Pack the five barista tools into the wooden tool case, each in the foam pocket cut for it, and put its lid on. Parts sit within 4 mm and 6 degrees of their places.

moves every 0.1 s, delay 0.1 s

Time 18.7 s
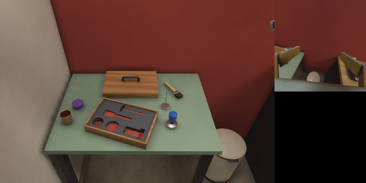C542 R646590438497552585600494507176e640438320

hold
R498502501
R494506502499499500500
R486513504498498500500
R478520506497496501494
R470528509495495501500
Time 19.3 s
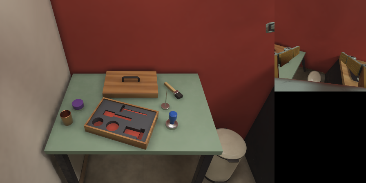C542 R642594440495553584599494509173e639439323

R465534512493494501477
R460536512492493501500
R459537512491492501462
R458536512492492500500
R458537512492493500467
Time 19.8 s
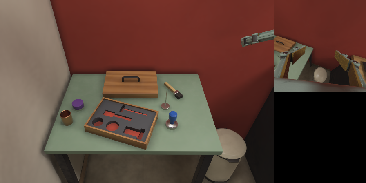C542 R622612446486564576598497521130e633446340

R458537512492493500500
R459537511492493500471
R459537511492493500500
R459537512493493499464
R459537512494493499500
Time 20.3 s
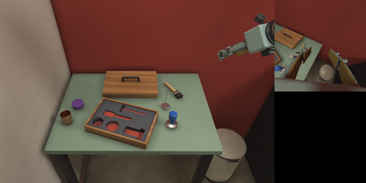C542 R600632453479574564595499532082e622457358

R459537512494494499466
R460537513494494499500
R460537513494494499500
R460538512495494498500
R460538512496495498500
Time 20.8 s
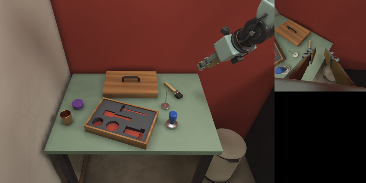C542 R578653460476581553591500541042e608471374

R461538513496495498500
R462538513496496498500
R465537513497496499500
R468534511498496499500
R475530510499497499500
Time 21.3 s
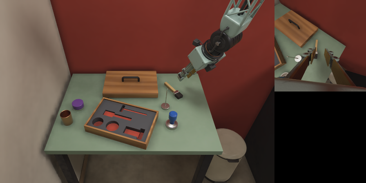C542 R558673467476586544587500548042e593489387

R481525508500498500500
R489519506
R494512504
R498506501
R500502501
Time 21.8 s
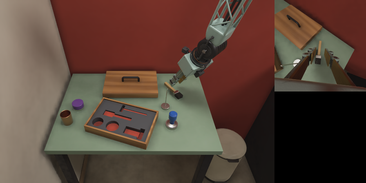C542 R550684470475587542586500551042e585500393

hold
hold
R499504501
R497508503
R495516505500499500500
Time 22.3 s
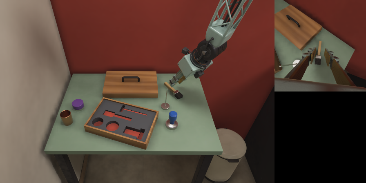C542 R550685471475587543586500551042e585501394

R494520506
R495521506
R496517505500500500500
R498511503
R499507502
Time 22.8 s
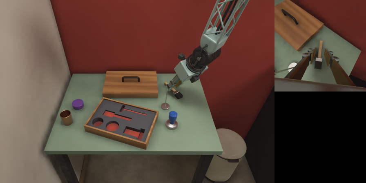C542 R547695474475587542586500551042e582510399

R500503500
hold
R500500500
R500500500500500500460
R500500500500500500460
R500500500500500500460
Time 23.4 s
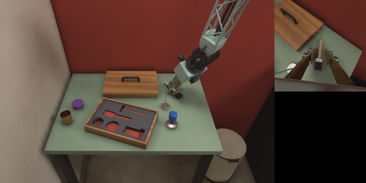C542 R547696474475587542586500551042e582512400

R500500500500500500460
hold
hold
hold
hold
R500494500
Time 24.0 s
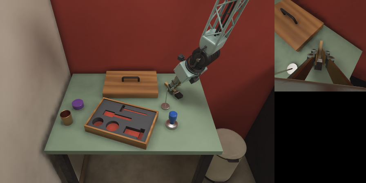C542 R547696474475587542586500551015e582512400

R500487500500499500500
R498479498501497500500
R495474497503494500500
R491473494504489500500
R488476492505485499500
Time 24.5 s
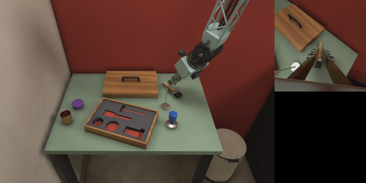C542 R546686473472586544582498557017e583505396

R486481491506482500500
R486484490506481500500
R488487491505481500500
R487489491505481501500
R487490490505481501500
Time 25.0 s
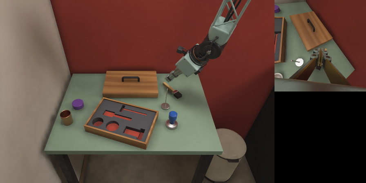C542 R539677469462582542562489577000e586498392

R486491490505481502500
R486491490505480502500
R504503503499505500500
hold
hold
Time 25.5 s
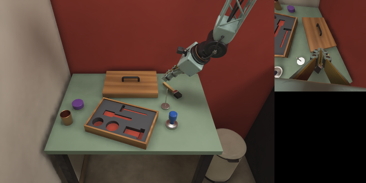C542 R535674466453579539544483588000e588497392

hold
hold
R502502501499501500500
R505504502498503500514
R508504503498506500512
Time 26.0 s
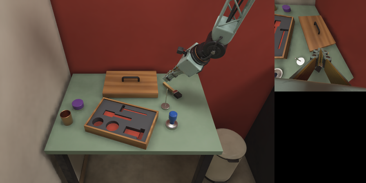C542 R537675467456580540550486585000e588497392

R509505504497509500528
R511506504495512500500
R512507505494515500530
R512508505494516500500
R512508505494516500500
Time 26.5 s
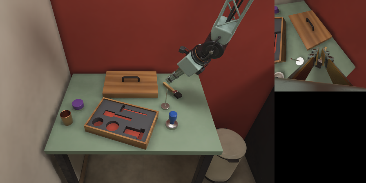C542 R542678469463583541567493574012e587498393

R510507505495514500500
R509506504496512500500
R507506504496510499500
R504506503497508499500
R502505503498505499500
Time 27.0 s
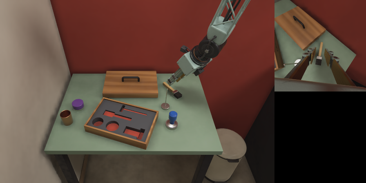C542 R547682471471587541582500558042e586500393

R501505503
R501503502500501500500
hold
hold
R499504501
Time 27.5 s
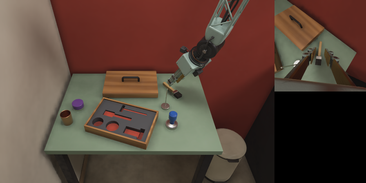C542 R548684472473587541584501555042e585501394

R498509502
R498517503
R497521504501500499500
R496521506
R496517505501500500500
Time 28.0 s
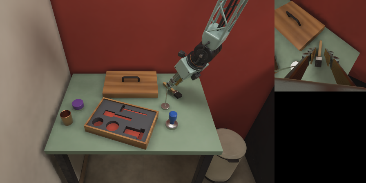C542 R546692473474587541584500555042e583507397

R499512503
R499507502
hold
R500501500
hold
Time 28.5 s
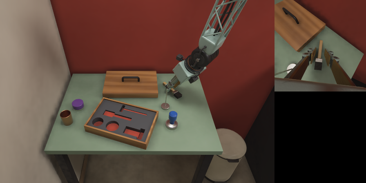C542 R545696475473587541584500555042e582512400

R500500500500500500460
R500500500500500500460
R500500500500500500460
hold
R500500500500500500470
hold
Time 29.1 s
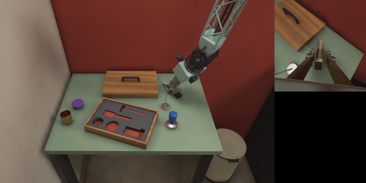C542 R545696474473587542584500555016e582512400

hold
hold
R500494500
R500487500
R499478499502497500500
R496472497503494500500
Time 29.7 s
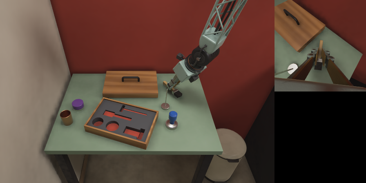C542 R545694474473587542584499555015e582510399

R493469495505489500500
R491471493506485500500
R490476493506483500500
R489480492505482500500
R488483491505481500500
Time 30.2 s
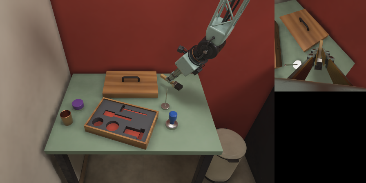C542 R542680472467583544573493568015e585499393

R487485491505481501500
R487486491505481502500
R487487491505481502500
R487488491505480502500
R487489490505480502500
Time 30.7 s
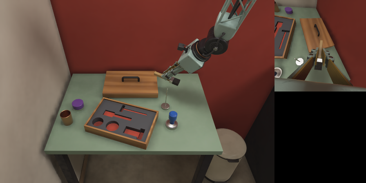C542 R535670467452579539543483588015e589495391

R486489489505481502500
R486490489505481502500
R485491489505481501500
R485492489505480501500
R486493489505481502500
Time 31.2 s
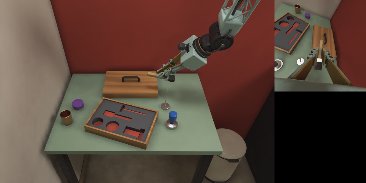C542 R528664462440575528511473596015e592494391

R486493490505481502500
R486494490505481502500
R486495489505481501500
R486495489505481501500
R485495489504481501500
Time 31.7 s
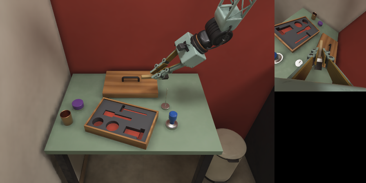C542 R520660456432572514479463590015e593495392

R485495490505481501500
R486496490505481501500
R486496489505481500500
R486497490505482500500
R486498490505482500500
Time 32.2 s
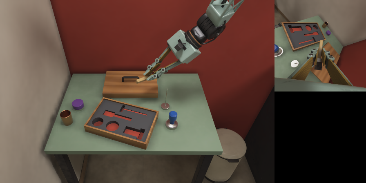C542 R512658450430572496449455574015e590498393

R486498490505481500500
R487498490505482499500
R487499490505482499500
R486499490505482499500
R486500490505482498500
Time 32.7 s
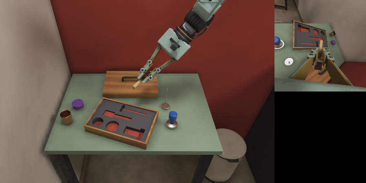C542 R505657445436574480427450547015e584501393

R487500490505482498500
R487500490505482498500
R487501491505482497500
R487501490505482497500
R487502490506482497500
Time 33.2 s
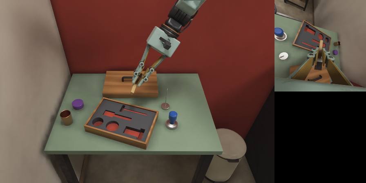C542 R498657440448579467415450515015e574505392

R487502491506482497500
R488503490505482496500
R488503491505482495500
R488504491505482495500
R487504491505482495500
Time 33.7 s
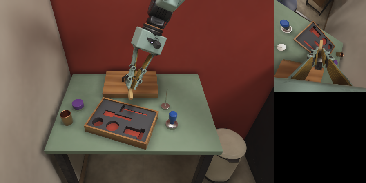C542 R491658435466586461412456481015e563509389

R487505491505483494500
R488506490505483494500
R488507491505482493500
R488507492505482493500
R489507492505483492500
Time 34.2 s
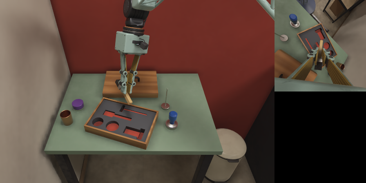C542 R485661431486591460419466452015e549515385

R489508491505483493500
R490509492505483492500
R489510492505483491500
R490513492505483491500
R490514492505483491500
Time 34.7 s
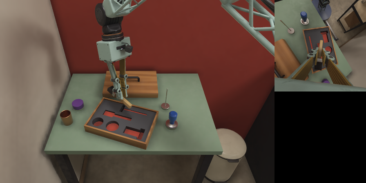C542 R479665426513594468437483424015e533523378

R491516493505484490500
R491519493504485490500
R492522494503487491500
R494524495503490493500
R497524497502494495500
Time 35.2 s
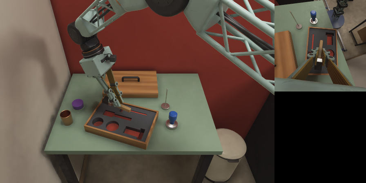C542 R475673423534592479457495410015e518536370

R498522498501496498500
R499517499
R500510500500500500500
R500505500
R500502500
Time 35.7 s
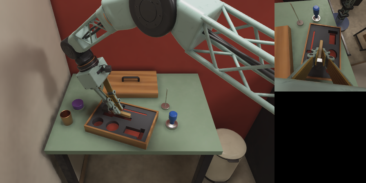C542 R473684422542590484465500406015e513545369

hold
hold
hold
R500500498500499501500
R501500497
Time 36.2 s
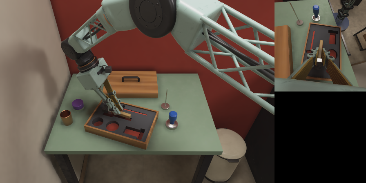C542 R473685422541590484465500406015e513545369

R501501497
R500503499
R500504500
R500503500
R501503500500500499500
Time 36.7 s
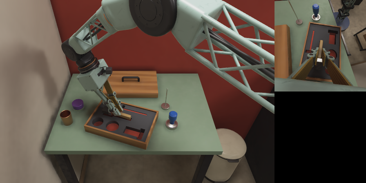C542 R473685421541590485466500406015e513544369

R501503500500500498500
R500504500499500497500
R499504500499500497500
R499503500499500497500
R500503500
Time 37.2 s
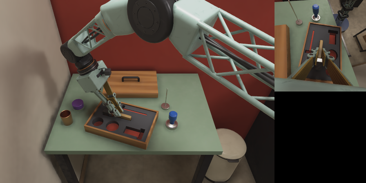C542 R474687421543589484466500406015e511549369

R500504500500500498500
R500503500
R499502501
hold
hold
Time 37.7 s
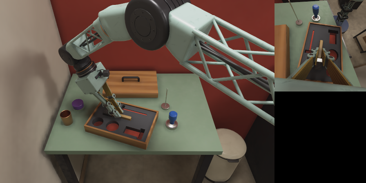C542 R473689421546587483466500406015e510554369

hold
R500500499500500500514
R500500499500500500509
R500500500
hold
hold
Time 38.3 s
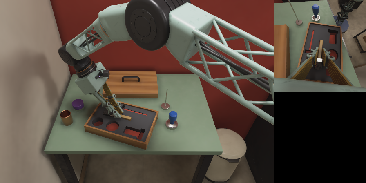C542 R473689421546587483466500406023e510553369

hold
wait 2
R500495500
R500487500
R501476500500500501500
R501468500
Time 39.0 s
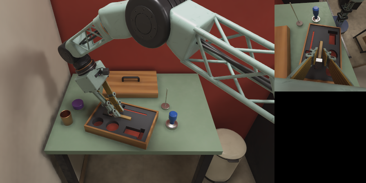C542 R473686421546587483466500406024e510552369

R503465501500503502500
R504468501499506503500
R507471501497511504500
R507473500496515504503
R508475501494517505500
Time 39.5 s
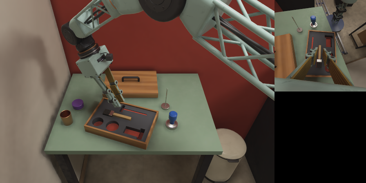C542 R476669421539589478455497411024e517536369

R509477501493518505505
R511479502492518505500
R512480501492518504504
R513480501491518504500
R514481501491518504500
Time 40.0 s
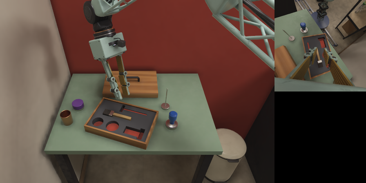C542 R481657421522589459431485430033e530527377

R516484502491518504500
R516485502490518503506
R517485503489518502500
R518487503489517502500
R519489502489517502500
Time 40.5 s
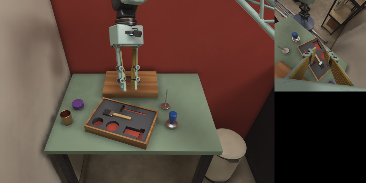C542 R488649422503583444415473455039e545520385

R519490502489517502504
R519491502489517502500
R519492502488516502504
R520494502488516502500
R520496503488516501500
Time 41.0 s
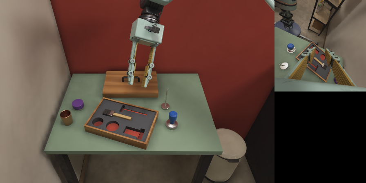C542 R498643423481571432407465489047e561517394

R520496503488515501500
R519497503487515501504
R519498503487515501500
R520499502487515501500
R519500502487514501500
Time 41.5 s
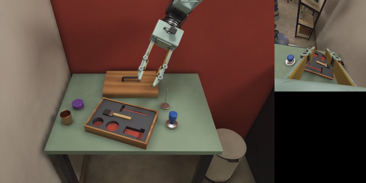C542 R510641424457554427410465526051e576518401

R518501502487514501504
R519502502487514501500
R520502502487514501504
R521504503487513500500
R524506503487512500504
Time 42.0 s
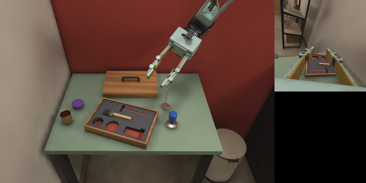C542 R519642425439538430421472554059e591522408

R530509503489511500500
R536514503491509500505
R541521503492508499500
R543529504492507499500
R541534503492506499500
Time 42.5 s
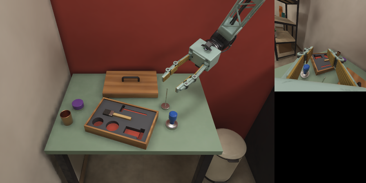C542 R536648426426525438434485573068e608528415

R536540502493505499500
R529545500494504499500
R523547499495503499500
R515546498495502499500
R509542497496501498500
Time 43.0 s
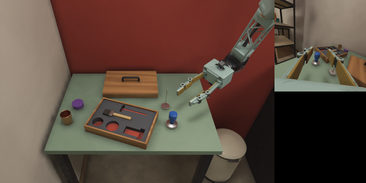C542 R554670427420518443441495581068e624549423

R503536497
R500528498500500499500
R499519499500500499500
R499512499
hold
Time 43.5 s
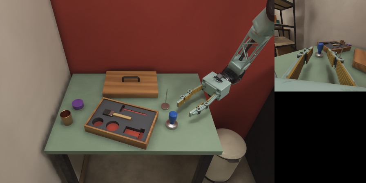C542 R556688426420515442442500581068e625567427

R500501500
hold
hold
R495501496
R490502492
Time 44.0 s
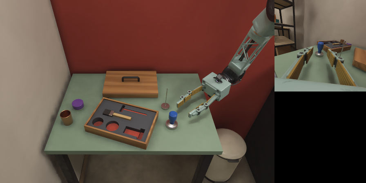C542 R556689426420516443442499581068e625567427

R481503486
R476504483
R476504483
R480504485
R487502490
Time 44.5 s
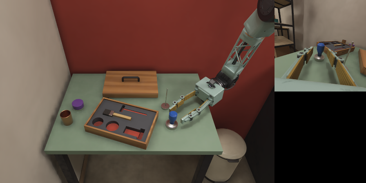C542 R546691419420516443442499581068e617566426

R492502494
R497500498
hold
R500500500
R500500500500500500460
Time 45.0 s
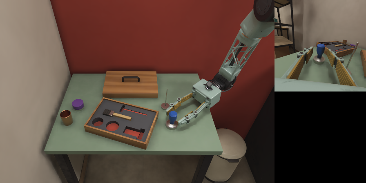C542 R542691416420516443442499581068e614566426

R500500500500500500460
R500500500500500500460
R500500500500500500462
hold
R500500500
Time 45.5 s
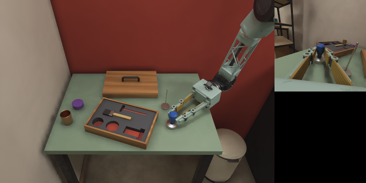C542 R542691416420516443442500581037e614566426

hold
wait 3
R500495500
R500488500
R500476500500501498500
R499467500500501496500
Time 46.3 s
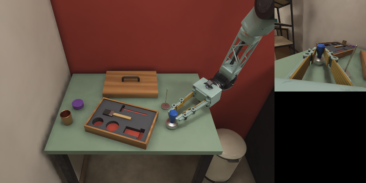C542 R542688416419516443442500582037e614564426

R497460499501503493500
R495458499501504490500
R495460498502505487500
R493464498502505485500
R491465497501506485500
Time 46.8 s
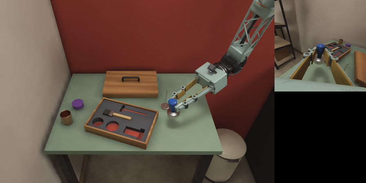C542 R540668415419532452451507587037e613533417

R488465496502506485500
R487465496502507485500
R484466495502507484500
R481467494502507483500
R478469492502507483500
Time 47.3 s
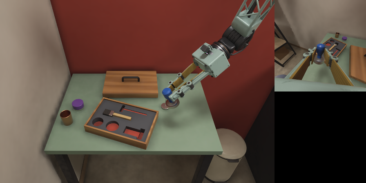C542 R533650413426557465468516593037e606498397

R475472491502507484500
R472475491502508484500
R469481490502508484500
R467486488503507484500
R465494488503507484500
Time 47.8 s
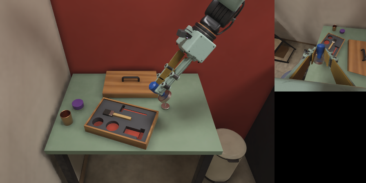C542 R518638408443579476488520597037e591473371

R465501488503508484500
R467509489503508484500
R471515490503508485500
R475519492503508487500
R479523493503508487500
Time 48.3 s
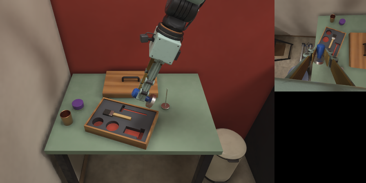C542 R501642402466593486507517598037e571469355

R482525495503507487500
R485527495503507486500
R488530496503507486500
R490532496503507486500
R492534497503507486500
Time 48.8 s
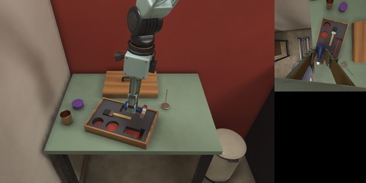C542 R492657400490599493523510597037e552478353

R494534497503507487500
R496534498503505489500
R498534499502504492500
R500530498501502495500
R501526499501501498500
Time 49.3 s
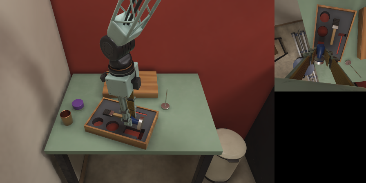C542 R489675399509599495534501594037e534494355

R501518499
R501512500
R501505500
hold
hold
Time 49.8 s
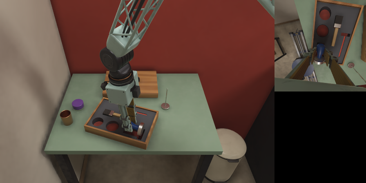C542 R489683398510599496534500594037e530501357

R500499500
hold
R500499499499500499500
R500499499499500498500
R499501499
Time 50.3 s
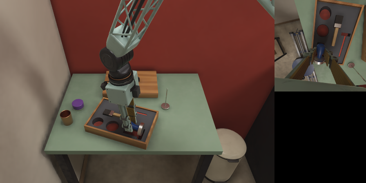C542 R490682398511599496534500594037e530501357

R499503500500500498500
R500504500
R500504500
R501504500
R502504499
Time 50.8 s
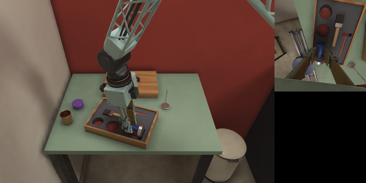C542 R489685398513599495534500594037e528503357

R502504499
R502504499
R501504500
R500504500
R500504500
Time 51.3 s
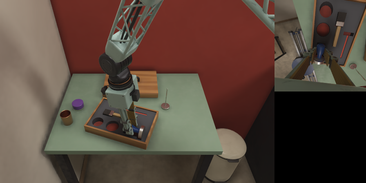C542 R490688398513599495534500594037e527505358

R500504500
R500503500
R500502500
hold
hold
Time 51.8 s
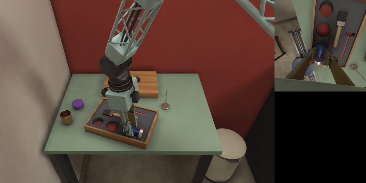C542 R490690398513599495534500594037e527506359

hold
R500500500500500501515
R500500500500500500509
hold
hold
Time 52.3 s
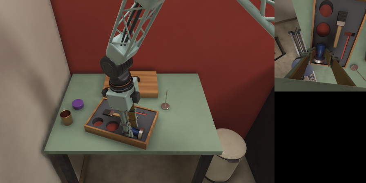C542 R490690398512599496534500594051e527506359

hold
hold
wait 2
R500494500
R499488500
R494480501500500501500
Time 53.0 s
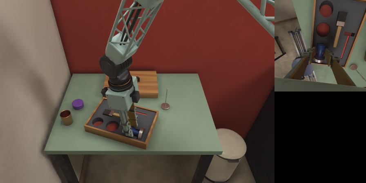C542 R490688398513599496534500594046e527506359

R486477504501499503504
R474476508502499506500
R463480510502498509511
R454484513503497512500
R449486515504497515512
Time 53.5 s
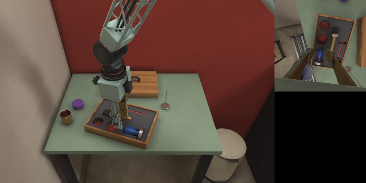C542 R480678401505600498533500595056e529499355

R447488516504497517500
R445491516504497518509
R445493516505497518500
R446495516505497518500
R451496514504497517500
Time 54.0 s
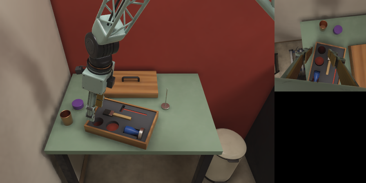C542 R448672410476597506526501596075e528500354

R456498513504497516500
R459500512504498515500
R462501511503498513504
R466503510502498510500
R470504509502499508500
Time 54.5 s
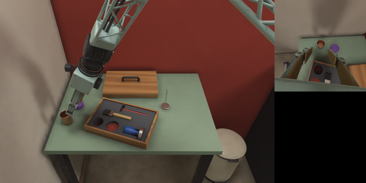C542 R427671416455589510522500598079e524507357

R478506506501500506497
R487506504
R494504502
R497502501
hold
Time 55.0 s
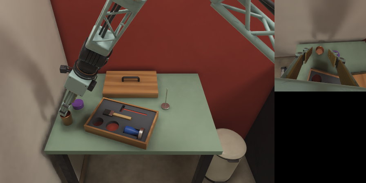C542 R419674419451586511521500598076e521513358

hold
hold
hold
R498505500
R496512500
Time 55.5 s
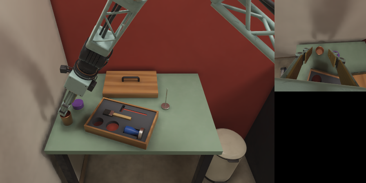C542 R418674419450586511522500598076e521513358

R493521501
R491526501
R491527501501500500500
R491523502501500500500
R494515502
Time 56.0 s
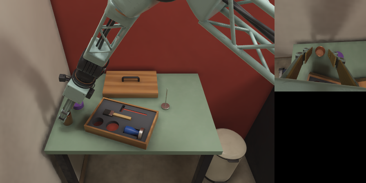C542 R415686419451586511521500598076e516523360

R497509501
hold
R499500501
hold
R500500500500500500461
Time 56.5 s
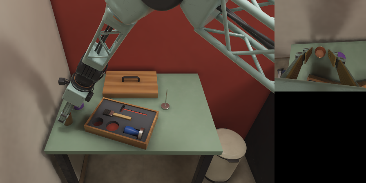C542 R413689420450586511521500598076e514527361

hold
hold
hold
hold
hold
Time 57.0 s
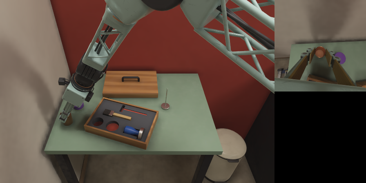C542 R413689419450586511521500598050e514527361

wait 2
R500494500
R501487500
R506477499500498500500
R513470498500496501500
R526467496499494502500
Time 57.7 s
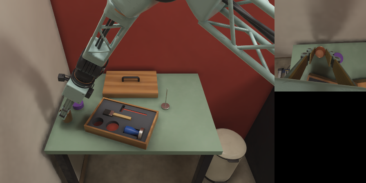C542 R415683419450586511520499598049e516523360

R537468494499492503500
R545474493499490503500
R550480491498489503500
R550489491498489503500
R548498491498490502500
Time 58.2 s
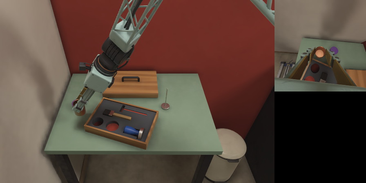C542 R436668416443582505505498600049e531504362

R540508493498492501500
R531516494498493501500
R520521496
R511522498499497500500
R504518499
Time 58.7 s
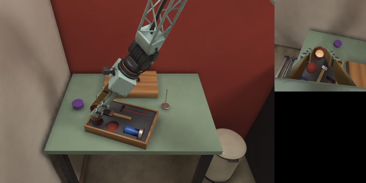C542 R453674413440580497494500600049e541503370

R501511500
R500504500
hold
hold
hold
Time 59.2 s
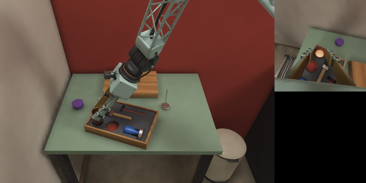C542 R454678413441581496493500600049e540507373

hold
R500501499
R500502498
R500503499
R500504500
R500505500
R500505500500500501500
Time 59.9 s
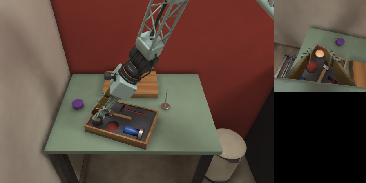C542 R454680413441581496493500600049e540508373

R501504500
R501504500
R499504500500500498500
R498504500500500496500
R498504500500500496500
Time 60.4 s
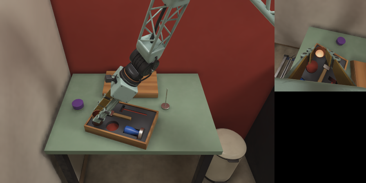C542 R454682412441580496493500600049e539510374

R498504499501501496500
R498505499501501496500
R497504500501500496500
R498504501500500496500
R499504500500500497500
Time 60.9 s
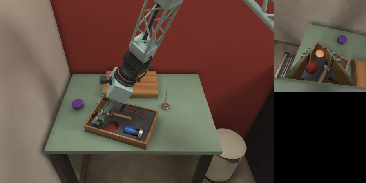C542 R452685412447585497493500600049e536510371

R500505500
R500505500
R500505500
R500504500
R500502500
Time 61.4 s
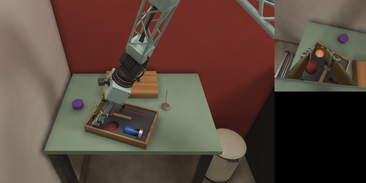C542 R452687412449586497493500600049e534512371

hold
hold
R500501500500500500515
R500501500500500500509
hold
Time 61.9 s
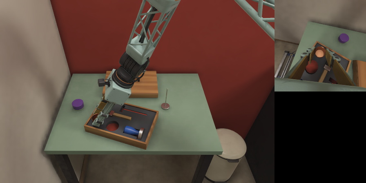C542 R452688412449586497494500600049e534513372

hold
hold
hold
R500494500
R499487500
R498475502500501500500
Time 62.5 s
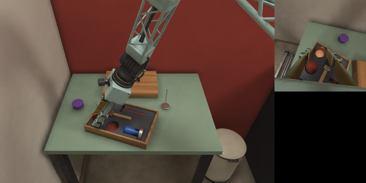C542 R452686412449586497494500600059e534512371

R496467505500502500509
R489462514500505500500
R482465522499507500517
R473473532499508500500
R468482538500509500509
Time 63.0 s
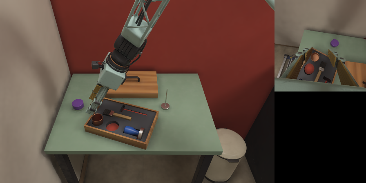C542 R448671418449586500500500600075e538503367

R465495540501509500500
R466506539501509501500
R470516534501509502500
R475522526502508502500
R482524516
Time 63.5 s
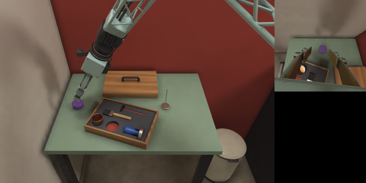C542 R430671439451587507517502599085e531514370

R489523510502504502500
R495518505
R497511501
R499505500
hold
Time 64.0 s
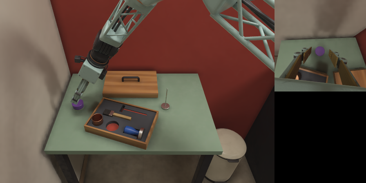C542 R426680443450586510521501598085e527525373

hold
hold
R499505500
R497510500
R494519501
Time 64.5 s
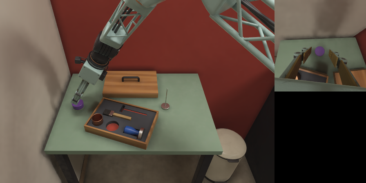C542 R426681443450586511521500598085e527525373

R492523502
R492523502501501501500
R493519501
R495512501
R497508501
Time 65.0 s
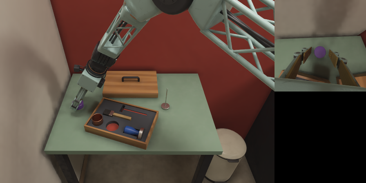C542 R422692444450586511522500598085e523535375

hold
hold
hold
R500500500500500500461
hold
hold
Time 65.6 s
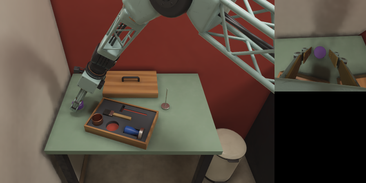C542 R422693444450586511522500598085e522537375

hold
hold
hold
hold
hold
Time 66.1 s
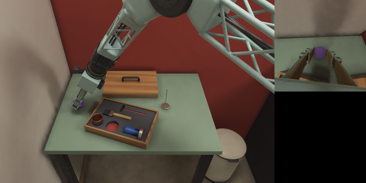C542 R422693444450586511522500598057e522537375

R500495500
R500489500
R502477499500499500500
R506469496500497500500
R514462490500495501500
R522461484500492501500
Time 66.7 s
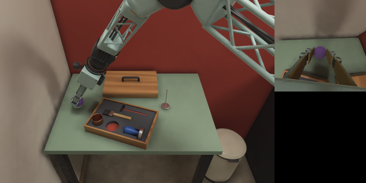C542 R423685443449585511520499598057e524530374

R529464478499490502500
R534471475498489501500
R537477473498488501500
R539481470498488501500
R541487469498488501500
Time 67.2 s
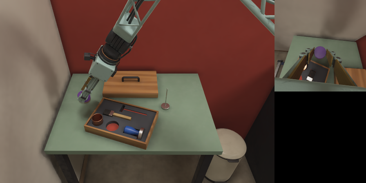C542 R438668432445583504504498600057e536509371

R542492468497488501500
R542498468497488501500
R541505470498488501500
R536513472498489501500
R531519476497490501500
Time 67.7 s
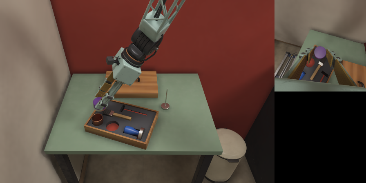C542 R460665416442581493485498599057e548497371

R523525482498492500500
R517527488498494500500
R509526493499496500500
R504521498
R501515499
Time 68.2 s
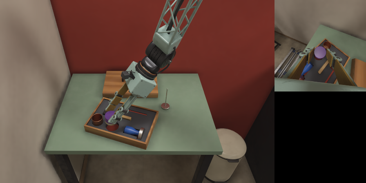C542 R470677407442580484473499596057e550504378

R501509500
hold
hold
hold
R500500499
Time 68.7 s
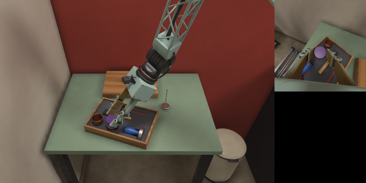C542 R471682407442580484473499596057e549508380

R501502499499500499500
R501503499
R501503500
R500503500
R500504500
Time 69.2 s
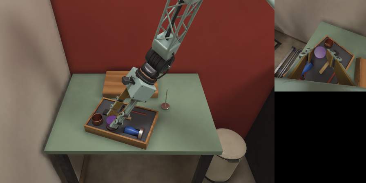C542 R471684407443580483472501596057e548509380

R500504500
R500504500501500498500
R500504499501500496500
R499504499502500495500
R499504500502500495500
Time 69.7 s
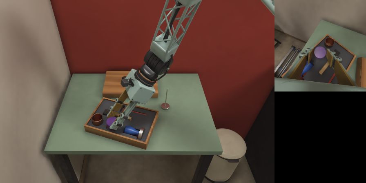C542 R471686406445582484472501596057e547510380

R498503499502500495500
R498503500
R499503500501501499500
R501503500
R501501500500500500500
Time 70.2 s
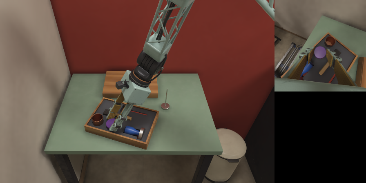C542 R470689406451586486473500596057e543510377

hold
hold
hold
R500499500
hold
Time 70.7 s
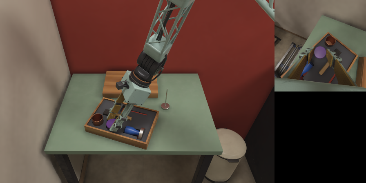C542 R470689406451586486472500596057e543510377

hold
hold
R500500500500500500515
R500500500500500500509
hold
hold
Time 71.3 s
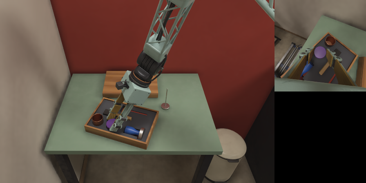C542 R470689406451586486473500596059e543510377

hold
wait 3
R500495500
R500488500
R501476500
R503467501500500501500
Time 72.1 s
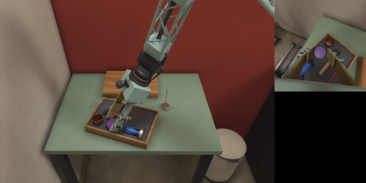C542 R470687406451586486473500596066e544508376

R507462503499501503500
R512462505499502506496
R519463508498503511500
R526464510497504515492
R533468515496506518500
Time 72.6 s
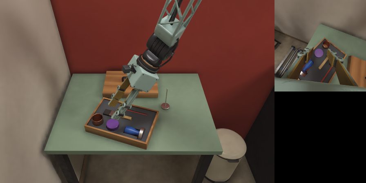C542 R475667408443582488476498597064e555494373

R538473517496506519495
R542480518496505519500
R544486519496505520496
R545492520496506520500
R546497521496506520495
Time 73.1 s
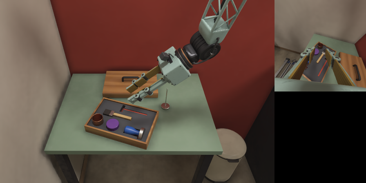C542 R493654416422562492487496599051e579493385

R544502519496505519500
R542505519497505518497
R540507517498504514500
R540510517498503511494
R542515518
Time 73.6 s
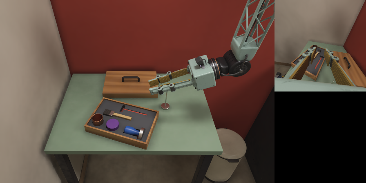C542 R519654426406533500500499600041e603510404

R545520520499500503500
R545525520
R543530520
R539536519
R533539516
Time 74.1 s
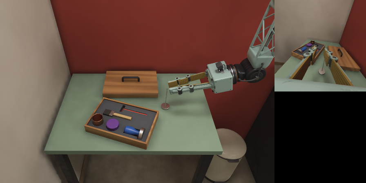C542 R540664435404527500500500600035e624526415

R524542513
R516542510
R507537506
R501529503
R498519502
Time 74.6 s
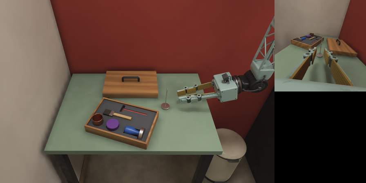C542 R554686442404526499499501600035e635548423

R498512500
R499505500
hold
hold
R495502500
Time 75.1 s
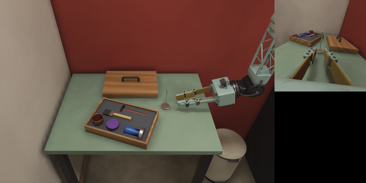C542 R553692443404527500501500600035e634553424

R489503500
R481506500
R475507500
R475508499501501499500
R479506499
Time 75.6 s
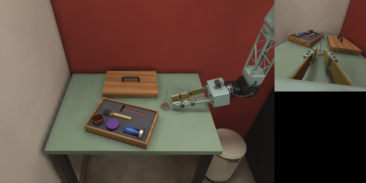C542 R546694443404528500500500600035e627554424

R486504499
R492503501
R496501500
hold
hold
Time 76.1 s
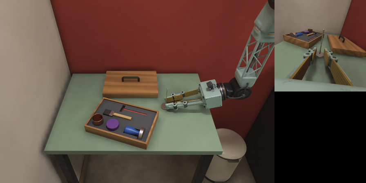C542 R539697443404528501501499600035e621556425

R501499500500500500465
hold
R500500500
hold
hold
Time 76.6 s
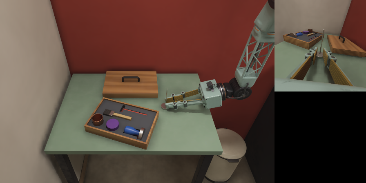C542 R539696443404528501501499600021e621556425

hold
hold
hold
R500494500
R500488500
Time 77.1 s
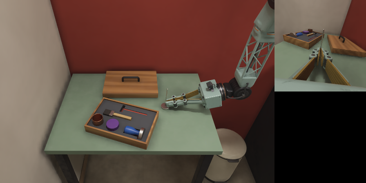C542 R539697443404528501501499600004e621556425

R498483500503497499500
R495481499505494499500
R492482498508490499500
R491484497511488498500
R490488498512487498500
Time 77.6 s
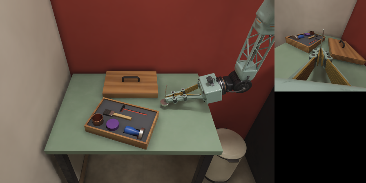C542 R538689442404530498496494600004e619547422

R490489498513487498500
R490491497513486498500
R490491497513486498500
R490492498513487497500
R489493497513487497500
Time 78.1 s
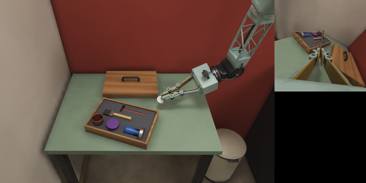C542 R532682441409537481469470590004e613540419

R488493497513487498500
R489493497513486498500
R489493497513486497500
R488494497513487497500
R488494497514487497500
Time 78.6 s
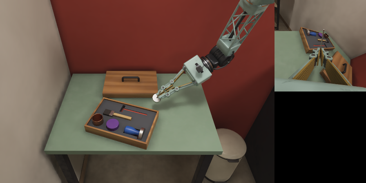C542 R526679439417547469446452569004e604533416

R488494497514487498500
R488495497513487497500
R488496497513486497500
R488495497513486497500
R488495497513487497500
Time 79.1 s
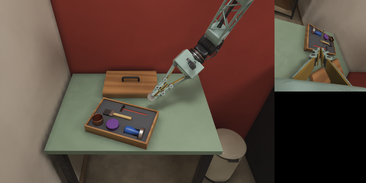C542 R520676438428559462430441540004e594525410

R488496497513487497500
R487496497514486497500
R487497497514486497500
R487497497514487497500
R488497497514487497500
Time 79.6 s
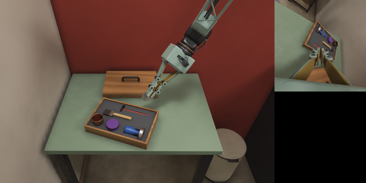C542 R513674436441571462421438506004e584518404

R488497497514487497500
R487498497513487497500
R487497497513486497500
R487498497514486497500
R487499497514487497500
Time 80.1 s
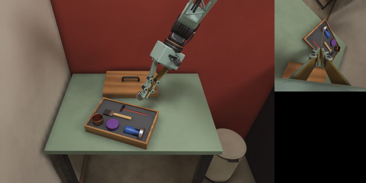C542 R506673435454582467422445471004e574510396

R487499497514487497500
R487500497514487497500
R487500496514487497500
R487500497514487497500
R487500497514487497500
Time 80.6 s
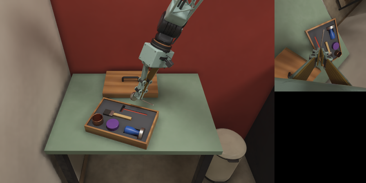C542 R499673433464591479431459440004e564503386

R487502497514486497500
R487502497514486497500
R487503497514487497500
R488504497513488498500
R488506497513488498500
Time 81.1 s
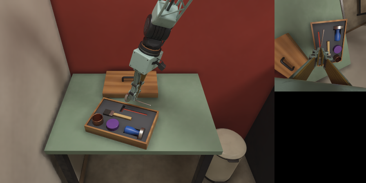C542 R492674432472596494448480417004e555499377

R489509497512489498500
R489512497510491498500
R492516498507494498500
R495518499504496499500
R498514500
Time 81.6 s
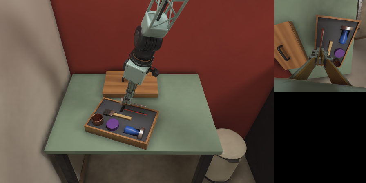C542 R486679431476597507464498407004e547500372

R500509500
hold
R500502500
hold
hold
hold
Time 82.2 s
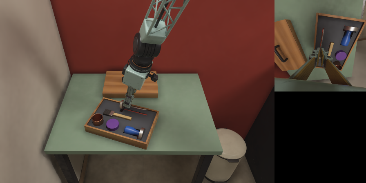C542 R486684431476597508466500406004e545503373

R498501500501500501500
R497503501
R498505500
R500505500
R500504500
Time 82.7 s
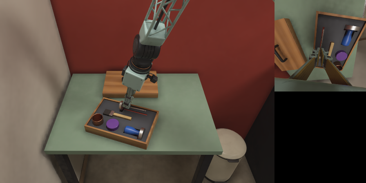C542 R485686431475596509466500406004e545504374

R500504500
R500505501
R499506501
R499505501
R498505501
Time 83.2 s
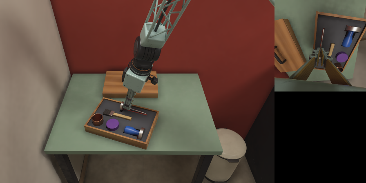C542 R486688431475596509466500406004e544505375

R499506501
R499505500
R499504500
hold
hold
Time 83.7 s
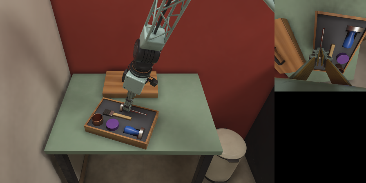C542 R485690431475596509466500406004e544507375

hold
R499496500
R499492501
R499488501500500500500
R498487501500500499500
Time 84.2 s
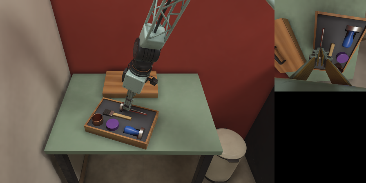C542 R485688431475596509466500406004e544506375

R497490500499500497500
R498495500498500495500
R499500501498500495500
R499500501499501496500
R500499500
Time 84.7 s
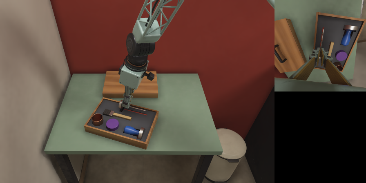C542 R485685431481598506466500406004e543505373

hold
hold
R500500500500500499500
R500501500499500497500
R500502500498500496500
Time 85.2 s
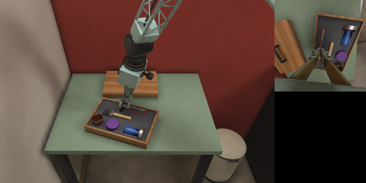C542 R484685431483598507465500406004e542505373

R501504500
R501505500
R500505500
R500505500
R500505500
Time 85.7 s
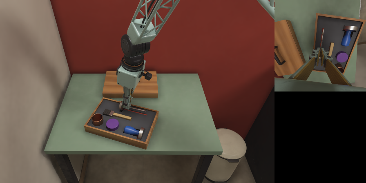C542 R485687431486599505465500406004e540508373

R500505500
R500504500
R500504500
R500504500
R500504500
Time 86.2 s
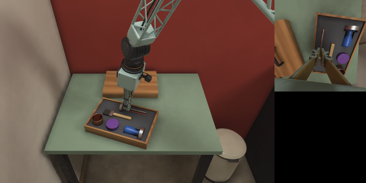C542 R485689431486599505465500406004e540509374

hold
hold
hold
R500500500500500500514
R500500500500500500507
hold
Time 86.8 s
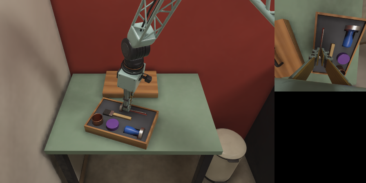C542 R485690431486599505465500406006e540510374

hold
hold
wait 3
R500494500
R500488501
R501481505500500501500
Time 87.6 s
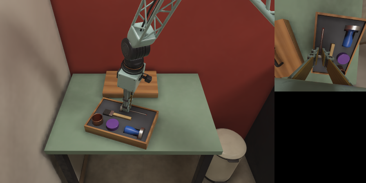C542 R485689431486599505465500406013e540509374

R503479511500499502505
R506479522501496504500
R507481532501493507513
R508484540501492509500
R509486545501491511512
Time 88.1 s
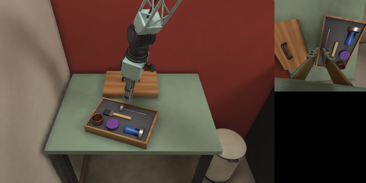C542 R486680438482598506469500405016e547504376

R510488549502491512500
R511490551502491512504
R510492549502490512500
R509495546502491512500
R507498541502493511500
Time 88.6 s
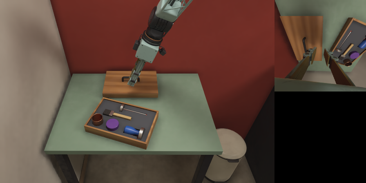C542 R492673465462593503488498401038e563509390

R506499535502494510500
R503502529502496507500
R502504524502498505500
R500506516
R500506509501500502500
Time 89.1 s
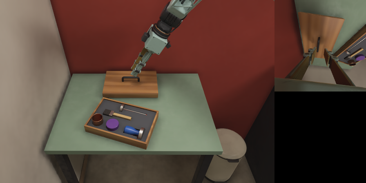C542 R495672482451587500498499400038e572521401

R499504503
hold
hold
hold
R498504500
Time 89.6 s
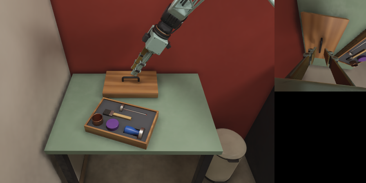C542 R495674485449586501498500400038e572523402

R496509500
R493518500
R492523500
R492524500
R494519500
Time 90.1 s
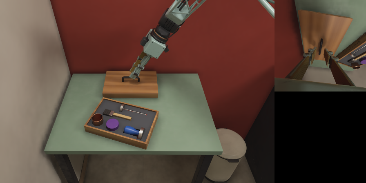C542 R493679485449586501499500400038e570529404

R496513500
R497507501
R499503500
hold
R500500500500501500500
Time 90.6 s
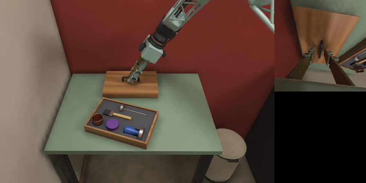C542 R491687485449586501498500400038e568534405

R500500500500501500462
R500500500
hold
hold
hold
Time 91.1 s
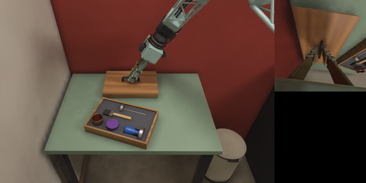C542 R491687485449586501498500400016e568533405

hold
hold
hold
R500495500
R500488499
R499477494
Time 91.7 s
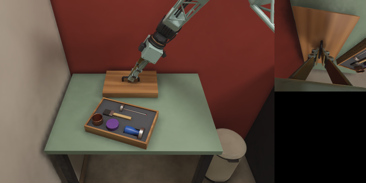C542 R491686485449586501497500400011e568533405

R498468487
R498465475
R496466465499500500500
R495471458499502500500
R494476455498505500500
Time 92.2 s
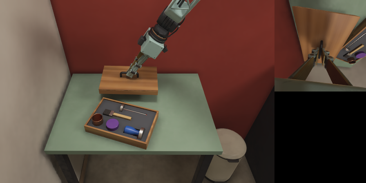C542 R489670473448585504495502400011e568516397

R494480452497507500500
R494483450496508500500
R493487449496509500500
R492489448497509501500
R493493449497508501500
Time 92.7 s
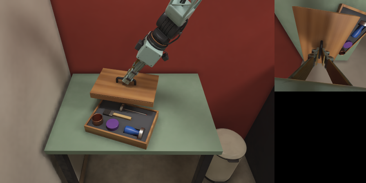C542 R486662447448585511478499403011e565495380

R494497451497507500500
R494502453497505500500
R495506456497504500500
R496513461
R496519467
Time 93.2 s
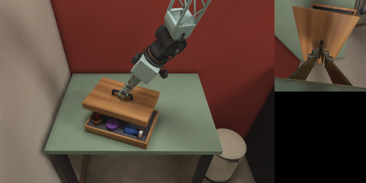C542 R483661425449584516465497406011e558485366

R498522479
R499521489
R501516496
R501510499
hold
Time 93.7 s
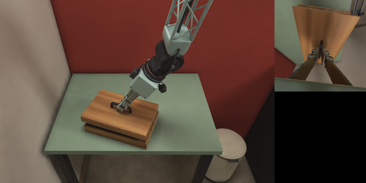C542 R481672415449585515466496406011e552491367

hold
hold
R500499500
hold
R501501500
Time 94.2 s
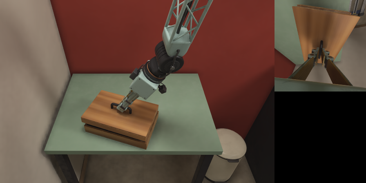C542 R481673415449585515466496406011e551492368

R501502500
R501504500
R501504500
R502503499
R502502499
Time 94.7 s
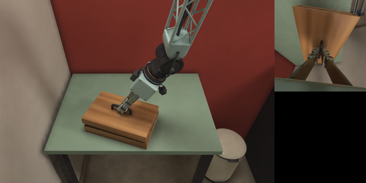C542 R482675415449585515466496406011e551493369

R502501499
hold
R501501500500500499500
R500501500500500498500
R499501501
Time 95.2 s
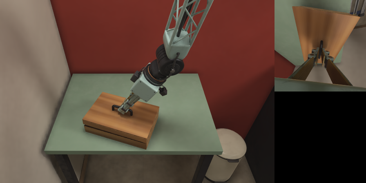C542 R482676415450585515466496406011e550494369

R500500502
R501500503
R501500503500500500500
R500500501501500500500
R500501500502501499500
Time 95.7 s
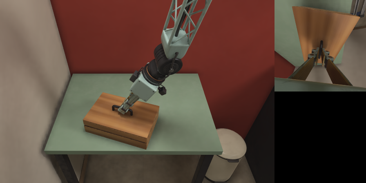C542 R482677416451586514466496406011e550494369

R500502499503501499500
R500502499502500499500
R500501499
R500501499500500500500
hold
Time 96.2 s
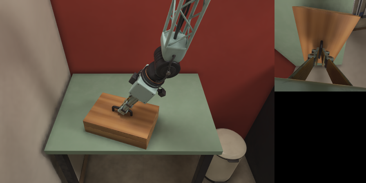C542 R482678415452586518466500406011e548494368

hold
R500499500
hold
hold
hold
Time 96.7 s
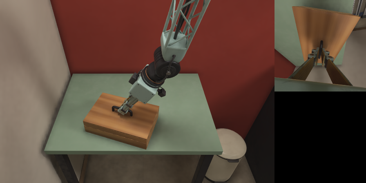C542 R482678415452586518466500406011e548494368

R500500500500500500514
R500500500500500500509
hold
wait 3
R500495500
R500488500
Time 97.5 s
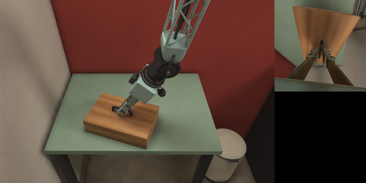C542 R482678415452586518466500406020e548494368

R498476502501500501500
R496465505503500502521
R497454505503500502500
R499448502503500503540
R503447498503500503540
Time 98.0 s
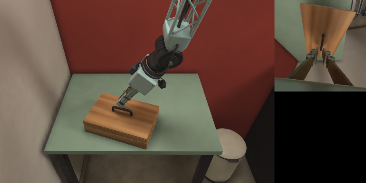C542 R481663417450584520466503406021e553484362

R508450492502500502540
R513458487500500501540
R516469484499500499529
R517487482498500498500
R517503481496500497500
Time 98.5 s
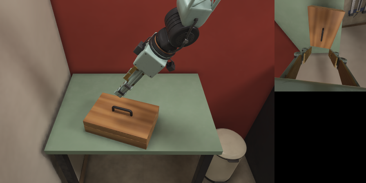C542 R486639412448582523465505406090e565466347

R514516485496500497500
R510520489496499497500
R506518492497499497500
R504512496498500498500
R502506498
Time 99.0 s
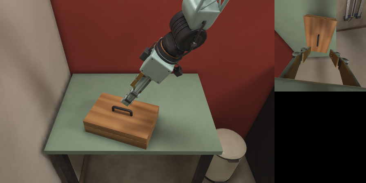C542 R492644405452585519466501406091e565466348

hold
R500500500499500500500
hold
hold
hold
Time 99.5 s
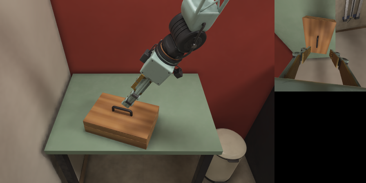C542 R492645404452586518465500406091e565467348

hold
hold
hold
hold
hold
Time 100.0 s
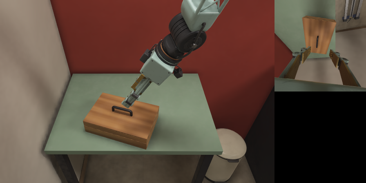C542 R492645404452586518465500406091e565467349

hold
hold
hold
hold
hold
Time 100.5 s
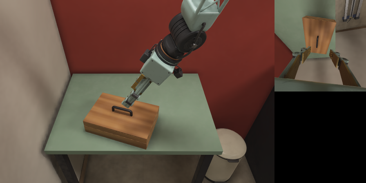C542 R492645404452586518465500406091e565467349

done
